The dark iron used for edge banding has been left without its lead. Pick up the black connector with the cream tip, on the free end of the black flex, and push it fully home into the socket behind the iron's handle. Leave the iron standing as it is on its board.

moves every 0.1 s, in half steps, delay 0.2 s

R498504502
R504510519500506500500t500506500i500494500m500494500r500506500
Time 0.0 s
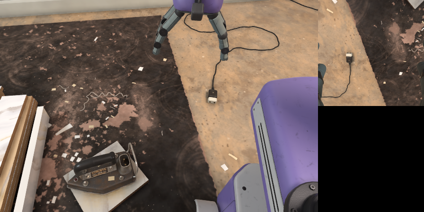C551 R518576352500600500401500511126t518426647i518574647m482574647r482426647e553444329

R512520521500514500500t500512500i500489500m500489500r500511500
R517530528498524498500i500489500m500489500r500511500
R520538537498532498500t500509499i500489499m500489499r500511499
R523542543500534498500t500506500i500489500m500489500r500511500
R525544545500536498500t500505500i500489500m500489500r500511500
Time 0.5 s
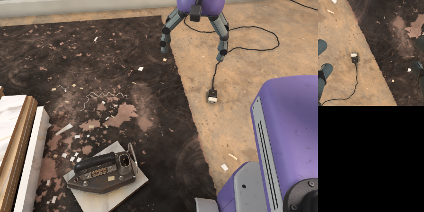C551 R521580359501600500403501525109t518438647i518563647m482563647r482437647e552447334

R525544547500538498500t500506500i500488500m500488500r500512500
R525542547500536498500t500507500i500489500m500489500r500511500
R523542547500536498500t500508500i500489500m500489500r500511500
R523542547500536500500t500508500i500495500m500495500r500505500
R523542547500536500500t500508500i500495500m500495500r500505500
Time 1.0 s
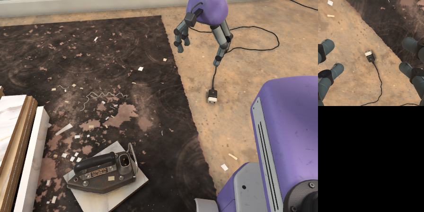C551 R529591371502600499417502556083t518447647i518546647m482546647r482454647e549455343

R521540545500536498500t500509500i500496500m500496500r500504500
R521540543500536498500t500498500i500498500m500498500r500502500
R521542541500536498500t500509499i500482497m500482497r500518497
R521542541500536498500t500503500i500499500m500499500r500501500
R519540541500536498500t500505500i500501500m500501500r500499500
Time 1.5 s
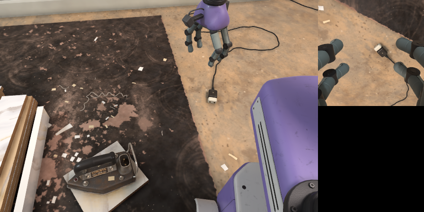C551 R535602383503600498442503582068t518456647i518540647m482540647r482460647e548465353

R520540539500536498500t500501500
R520540539500536498500
R520538539500536498500
R520538537500536498500
R518540534500536498500
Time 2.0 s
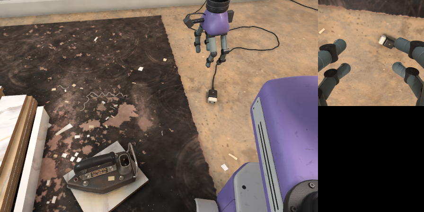C551 R541612394504600497474504597060t518462646i518538646m482538646r482462646e548476361

R518540534500536500500
R518538534500536500500
R518538532500536498500
R517538530500536498500
R517538530500536498500
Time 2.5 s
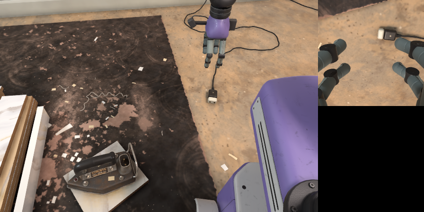C551 R547622403503600495510505599060t518462646i518538646m482538646r482462646e549487368

R517538530500536498500
R515536528500536498500
R515536526500536498500
R515538526500536498500
R517536526500536498500
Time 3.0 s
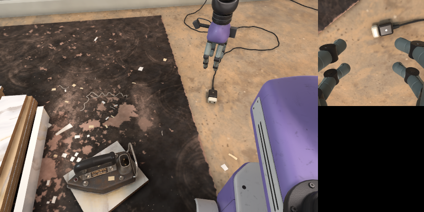C551 R551631410503600494543504590060t518462646i518538646m482538646r482462646e550499372

R515536524500536500500
R514536522500536500500
R514536520500536498500
R512534519500536498500
R514534518500536498500
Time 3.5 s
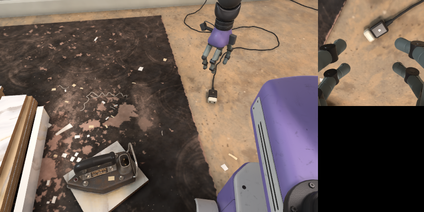C551 R556641417502600492572504569060t518462646i518538646m482538646r482462646e552511375

R512534516500536498500
R512534516500536498500
R512534516500536498500
R511534513500536498500
R511534509500536498500
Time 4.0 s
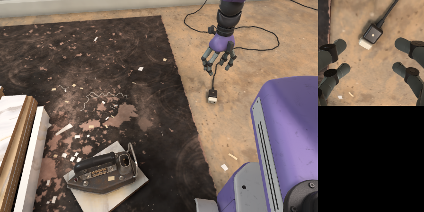C551 R560649421501600492592502540060t518462646i518538646m482538646r482462646e553522376

R509534509500536500500
R509532509500536500500
R509532507498536498500
R507530505498534498500
R506528505500530498500
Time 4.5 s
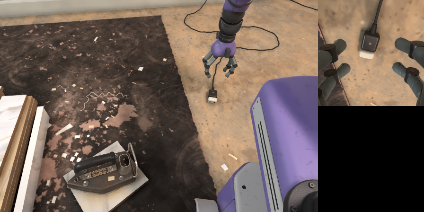C551 R562657423499600491600501506060t518462646i518538646m482538646r482462646e555532376

R504522502500524498500
R502518500500518500500
R500512502500510500500
R500508504500504500500
hold
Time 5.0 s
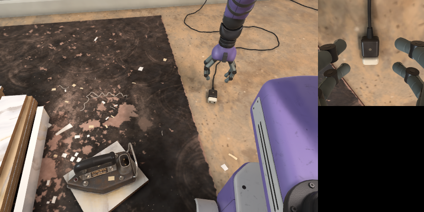C551 R564662423498600491598500482060t518462646i518538646m482538646r482462646e557539376

hold
hold
hold
R500506502
R500508504
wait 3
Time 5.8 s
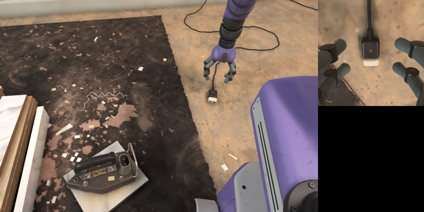C551 R564663423498600491598500481060t518462646i518538646m482538646r482462646e557540376

R500510502
R500520502e498500502
R500532502e498510504
R500536502e499512506
R500526504
hold
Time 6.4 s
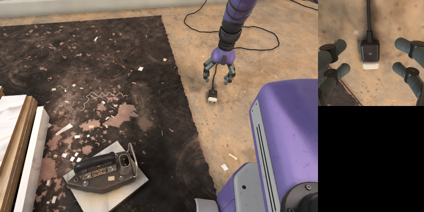C551 R564667423498600491598500481060t518462646i518538646m482538646r482462646e557544375

hold
hold
hold
R498522502t500502500i500498500m500498500r500502500
R496540502500500498500t500505500i500495500m500495500r500505500
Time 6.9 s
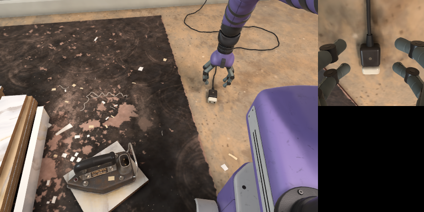C551 R564669423498600491598500481060t518462646i518538646m482538646r482462646e557547375

R498550502
R499550506t500501500i500498500m500498500r500502500
R502542504t500509499i500487498m500487498r500513498
R500528504t500502500i500498500m500498500r500502500
Rt500507499i500490498m500490498r500510498
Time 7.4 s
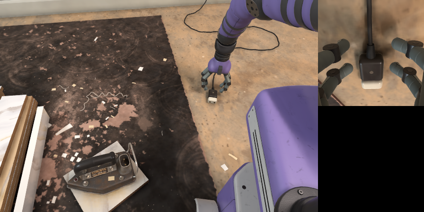C551 R563679423499600491598500481052t518466646i518534647m482534647r482466647e559557373

R500508502t500497501i500505501m500504501r500495501
Rt500502501i500499501m500499501r500501501
Rt500504501i500497501m500497501r500498501
Rt500505500i500496500m500496500
Rt500506500i500495500m500495500r500499500
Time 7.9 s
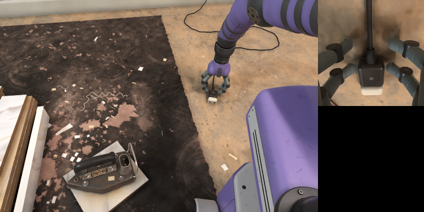C551 R563681423499600492598500481043t518470647i518529647m482529647r482471647e561561372

Rt500504499i500495499m500495499r500506499
Rt500514495i500480493m500480493r500522493
Rt500524489i500466484m500466484r500538484
Rt500524488i500466482m500461480r500540481
Rt500511495i500484492m500467485r500534485
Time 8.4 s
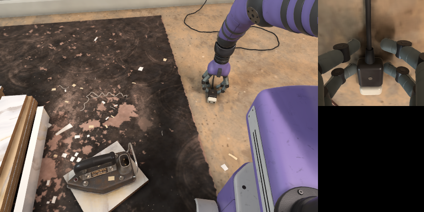C551 R563681423499600492598500481016t518483644i518515643m482523646r482474646e561561372

Rt500484507i500521509m500499501r500505501
Rt500481507i500525509
Rt500479507i500525508r500506501
R500506504t500495502i500508502r500508500
Rt500503499i500498499m500495500r500508499
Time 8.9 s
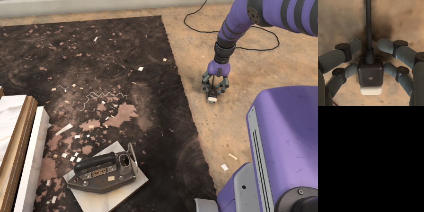C551 R563681423499600492598500481028t518477647i518521647m482525647r482473647e561561372

R500504504r500509499
R500492502t500503499m500493499r500509498
R500474502
R496450500505492507500t500501500i500499500m500491498r500509497
R493436495511486513500m500490497r500510497
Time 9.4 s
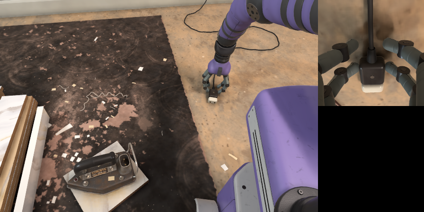C551 R563679423499600492598500481029t518477647i518523647m482527648r482476648e560559372

R487434488512484516500m500489497
R486446484511482513500m500488496r500510496
R491470491505488509500m500488496
Rm500487496r500511496
Rm500487496r500512496
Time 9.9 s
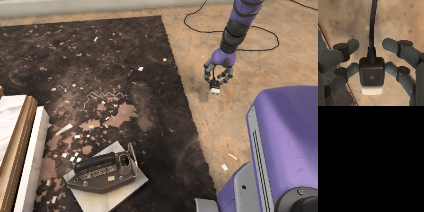C551 R560663421488599501599512495028t518478647i518522647m482526648r482476647e561533379

R500504502m500486496
R498502500500500500500r500513496
R494494495504494504500m500485495
R489484489509488509500m500484495r500514496
R478472477512482516500
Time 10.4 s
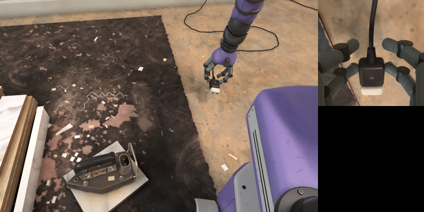C551 R560662420487599501599513496028t518478647i518522647m482525647r482475647e562531379

R471464469516478520500m500483495r500515495
R466462464518476520500
R462462459518476520500m500482494r500516495
R459464457518474520500
R455466455516474522500m500481494r500517495
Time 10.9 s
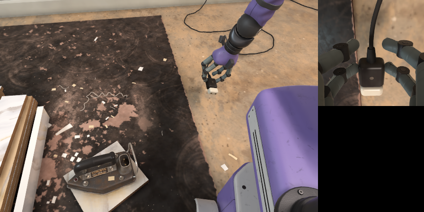C551 R552653412470595511594528518028t518478647i518522647m482525647r482475647e583518381

R451468450516476522500
R450468446518476522500m500480494r500518494
R448472444518474522500
R446474441518474522500m500479493r500519494
R445476439518476522500
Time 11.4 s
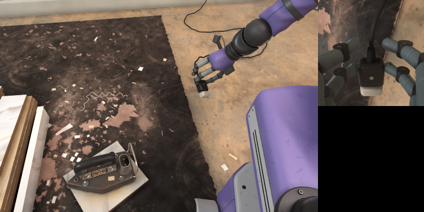C551 R539642398449584517580539545028t518478647i518522647m482525647r482475647e615522377

R443478437518476522500m500478493r500520494
R443480437516476522500
R443482435516476520500m500477492r500521493
R443486435518474520500
R443488435518474522500m500477492r500522493
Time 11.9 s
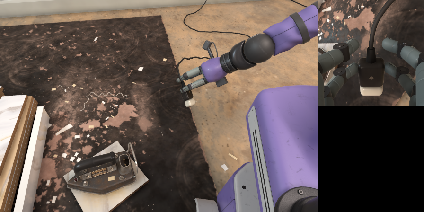C551 R523634381430569516558543569028t518478647i518522647m482525647r482475647e630539369

R443488435516476522500m500476492
R445490435518476520500r500523492
R445494437518474520500m500475491
R445496437518476520500r500524492
R447498439518476520500
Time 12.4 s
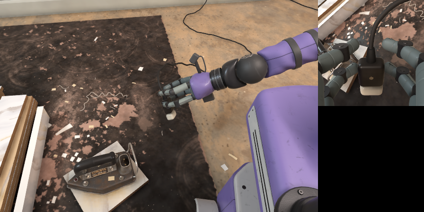C551 R506629363415552508531538587028t518478647i518522647m482524647r482475647e632557363

R452500444516476520500m500474491r500525491
R466504462510482515500
R480504478507490509500r500526491
R485504486506492505500m500473490
R487504486504494504500r500527490
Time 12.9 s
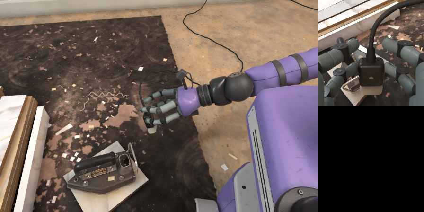C551 R494628349407536497508529596028t518478647i518522647m482524647r482475647e628573357

R487504486503494506500e500510496
R485504486505494507500m500472490r500528490e496504504
R486504484506492505500m500472489e493498507
R487506486506492505500r500529489e491496507
R487508486505492507500m500471489e491496507
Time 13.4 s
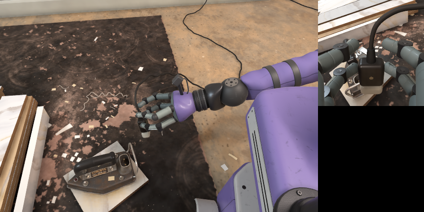C551 R490628344405531492500524597028t518478647i518522647m482524647r482475647e625577356

R485506486505492507500e489496509
R485504486505492507500r500530489e486492513
R487506486505492507500m500470488r500530488e482484520
R488508484505492507500e477478526
R482510480509488509500m500469488r500531488e453468539
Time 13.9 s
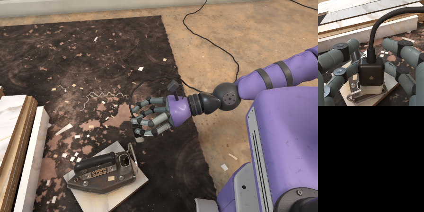C551 R487629340404526487492519598028t518478647i518522647m482524647r482476647e620577359

R473514471515482514500e422458551
R470518466516478518500m500468487r500531487e406462546
R473520471514478518500r500532487e414472530
R479520475511484513500e431482518
R482520480507490507500m500467486e448490510
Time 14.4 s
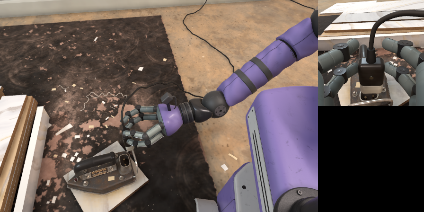C551 R480631332405516474475505597028t518478647i518522647m482524647r482476647e601569371

R487516488504496504500r500533486e469494505
R492508497
hold
R500504500m500466485r500534485
hold
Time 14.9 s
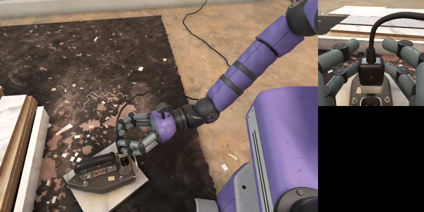C551 R477634328406512469469499595028t518478647i518522647m482524647r482476647e586567373

hold
R498516500502498498500m500465485r500535485e491490505
R498528498r500535484e475490505
R498534498502498498500m500464484e478496501
R498534498r500536484e478500499
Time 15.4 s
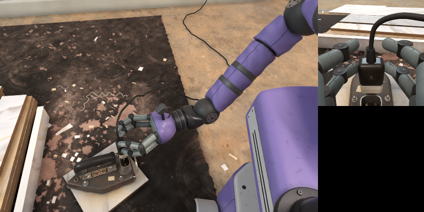C551 R477636328406513468468499595028t518478647i518522647m482524647r482476647e585567373

R498534500e474498499
R498534502r500537483
R500530500m500463483
R502526502
R501520506
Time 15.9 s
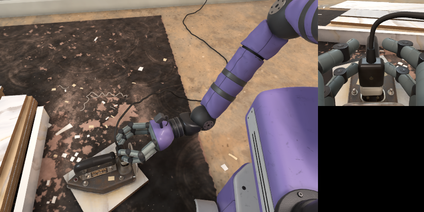C551 R476644327407514467466498594028t518478647i518522647m482524647r482476647e575568372

R500514502e490492503
R500514504r500538482e492492503
R500510500
R500510500
R496510498m500463482
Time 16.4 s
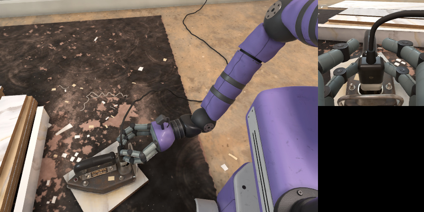C551 R477647329406513468468498595028t518478647i518522647m482524647r482475647e574570371

R496510496
R496508498
R493506493
R495510489
R500510500
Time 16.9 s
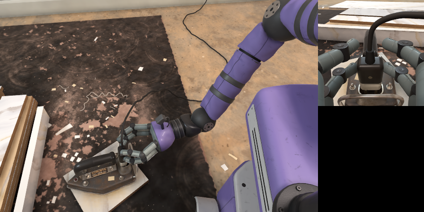C551 R476646327407513467466498594028t518478647i518522647m482524647r482476647e573570372

R501510512
R502510518
R501508512
R500508504
R498506498502500498500
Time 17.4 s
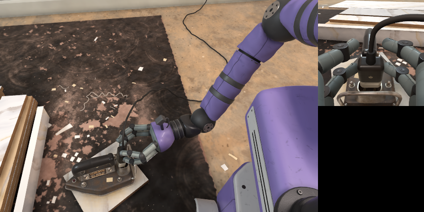C551 R477647328406513467467499594028t518478647i518522647m482524647r482475647e573570371

R494504495504498498500
R488504460502496498500
R490508445500496498500
R497510470498498498500r500534483
R503508523500502498500
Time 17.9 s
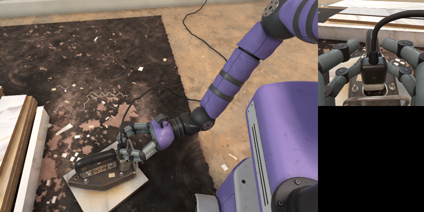C551 R476647325407514467466498594028t518478647i518522647m482527647r482479646e573570374

R504506539500502498500
R502506532
R503506523
R502506518
R502506516
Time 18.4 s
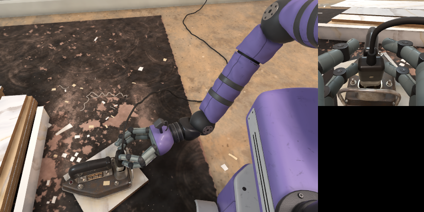C551 R476647325407514467466499594028t518478647i518522647m482524647r482476646e572570370

R502506514
R502510518502502498500
R500514516504500496500e513492506
R499516508505500491500e511490507
R498518502508500487500
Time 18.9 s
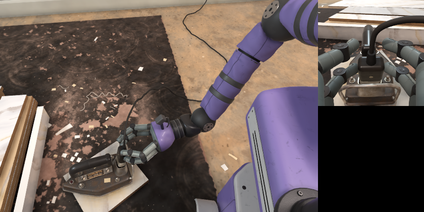C551 R477648329407514467467499594028t518478647i518522647m482524647r482476646e572569371

R498520504508500485500
R501522506508502485500
R503528508508502487500
R500534498507498491500
R494538465503496494500
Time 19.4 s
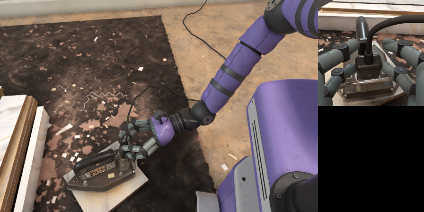C551 R478650336408524470469499595028t518478647i518522647m482522647r482473646e574568376

R495534455m500463482
R500532480498498496500m500459482
R509528523m500460483r500534483
R510526531
R510526531r500536483
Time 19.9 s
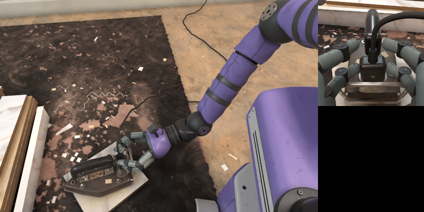C551 R475654325409526468466498594028t518478647i518522647m482526646r482478646e571570370

R513526528
R513526524m500465484
R512526521
R512524521
R509524513m500466484
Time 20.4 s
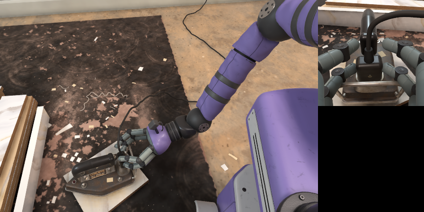C551 R475654328409526468466499594028t518478647i518522647m482521646r482473647e569569370

R506526503
R504520498502502496500m500466485
R504512498
R504508498m500466485
R504504500
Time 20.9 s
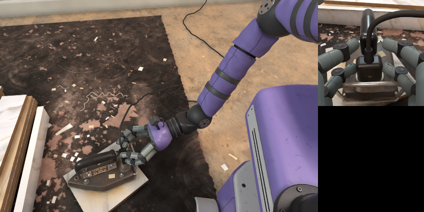C551 R476654330409527468467499594028t518478647i518522647m482522646r482473647e569568372

R499502490504498498500m500467484
R488504460502498500500m500467484e511512495
R489504456e511514493
R497504492498498500500m500463484e508498501
R506504533500498500500e507482511
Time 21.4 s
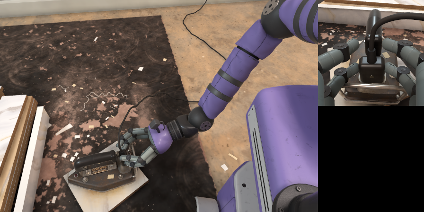C551 R476654325409528469467498594028t518478647i518522647m482524647r482476647e572568372

R506504537m500463483
R505504531500502500500r500538482
R503504523r500538481
R504504519
R504504519500504500500m500463482
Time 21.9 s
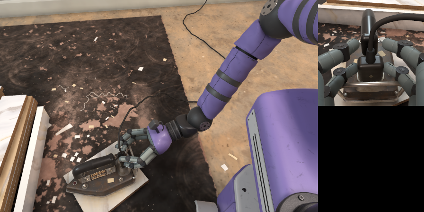C551 R476654327410528467465499594028t518478647i518522647m482524647r482475647e570567370

hold
R501504506
R498506496t500494500i500506500m500468484r500533484
R497506492t500489500i500511500m500474487r500527487
R497508492t500484500i500516500m500481490r500520490
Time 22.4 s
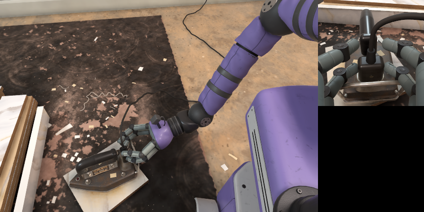C551 R477654331410528467466499594028t518478647i518522647m482524647r482476647e571567373

R498508498t500482500i500518500m500488492r500511493
R496506485t500484500i500517500m500497496r500507497
R489506458500498500500m500500497r500501499
R491506459m500500499r500494502
R498506500m500504501r500490502
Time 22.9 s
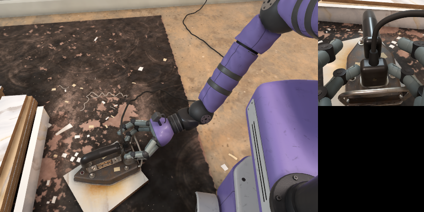C551 R477654331410528468466498594073t518455647i518544647m482529643r482478642e572567376

R506504533m500509502r500488502
R506504533m500515503r500486502
R509500527m500515503r500488502
R514494522m500512502r500491501
R524484521r500494500
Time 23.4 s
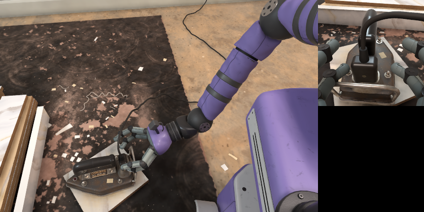C551 R476654327409528468467499594079t518452647i518547647m482538645r482459646e570568370

R537472526m500503500
R553464526r500499500
R564460519500498500500e562442525
R569458514
R569458516
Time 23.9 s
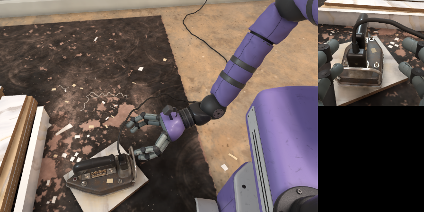C551 R487646336409528470468498595079t518452647i518548647m482547647r482452647e578559376

R561464513
R541476507500498500500
R515484478500494500500
R498498466
R498502486500498500500
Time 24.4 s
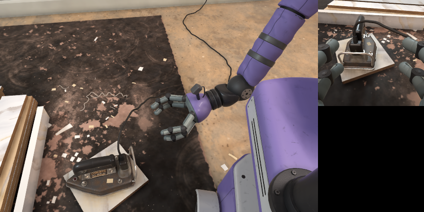C551 R504635342409528470468498595079t518452647i518548647m482547647r482453647e593546385

R505504523500500500500
R506504535
R505504527
R504504519
R505504513
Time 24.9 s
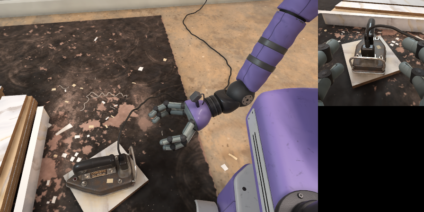C551 R503635337410528468466498594079t518452647i518548647m482547647r482453647e590545379

R503504508
R503506510
R500504502
R497504494
R495502489
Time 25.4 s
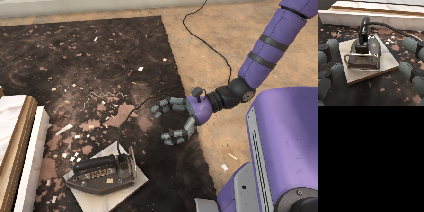C551 R504635341409528469468498595079t518452647i518548647m482547647r482453647e591544380

R499502490
R499504494
R490502479
R484504464500496500500
R491504471e519512496
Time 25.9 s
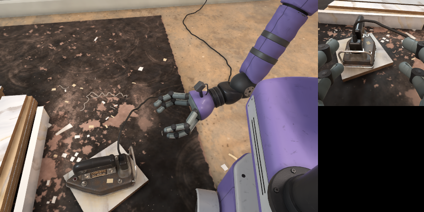C551 R505635345409528470468498595079t518452647i518548647m482547647r482453647e594544386

R503504508e524496499
R506502531500500500500e510480503
R506504531
R505504523
R504504515
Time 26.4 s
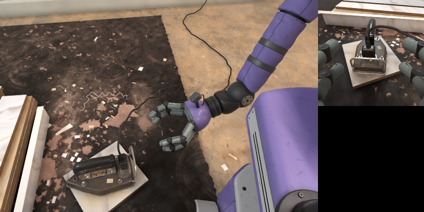C551 R503635336410528468466498594079t518452647i518548647m482547647r482453647e591545379

R503504510
R505506513
hold
R500504498
R497502490500500500500
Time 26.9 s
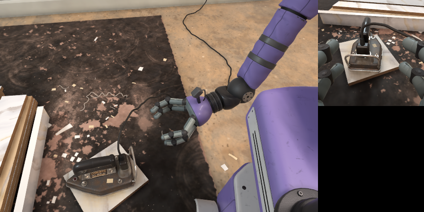C551 R504635341409528469467498594079t518452647i518548647m482547647r482453647e591544380

R497504492
R499504494
R498504498500498500500
R489500473500494500500
R483504452500494500500
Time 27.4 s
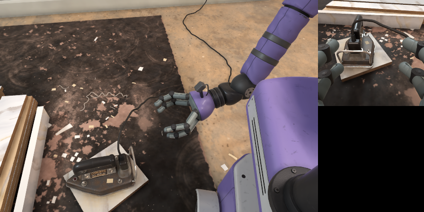C551 R506635348408528472470498596079t518452647i518548647m482547647r482453647e595545385

R488504460
R500504504
R508502539500502500500
R509504541
R507504527
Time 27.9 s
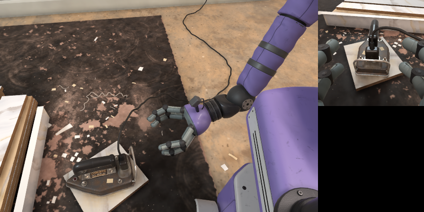C551 R502635334409528468467498594079t518452647i518548647m482547647r482453647e591547379

R504504519
R505504513
R505506513
R503504508
R500504498
R497504492
R495504489
R497502490
R495502489
R487500470500496500500
R488504466e514510498
R497504492e520502498
R505504525500500500500e514486502
R507504529
R505506523
R504504517
R505504513
done
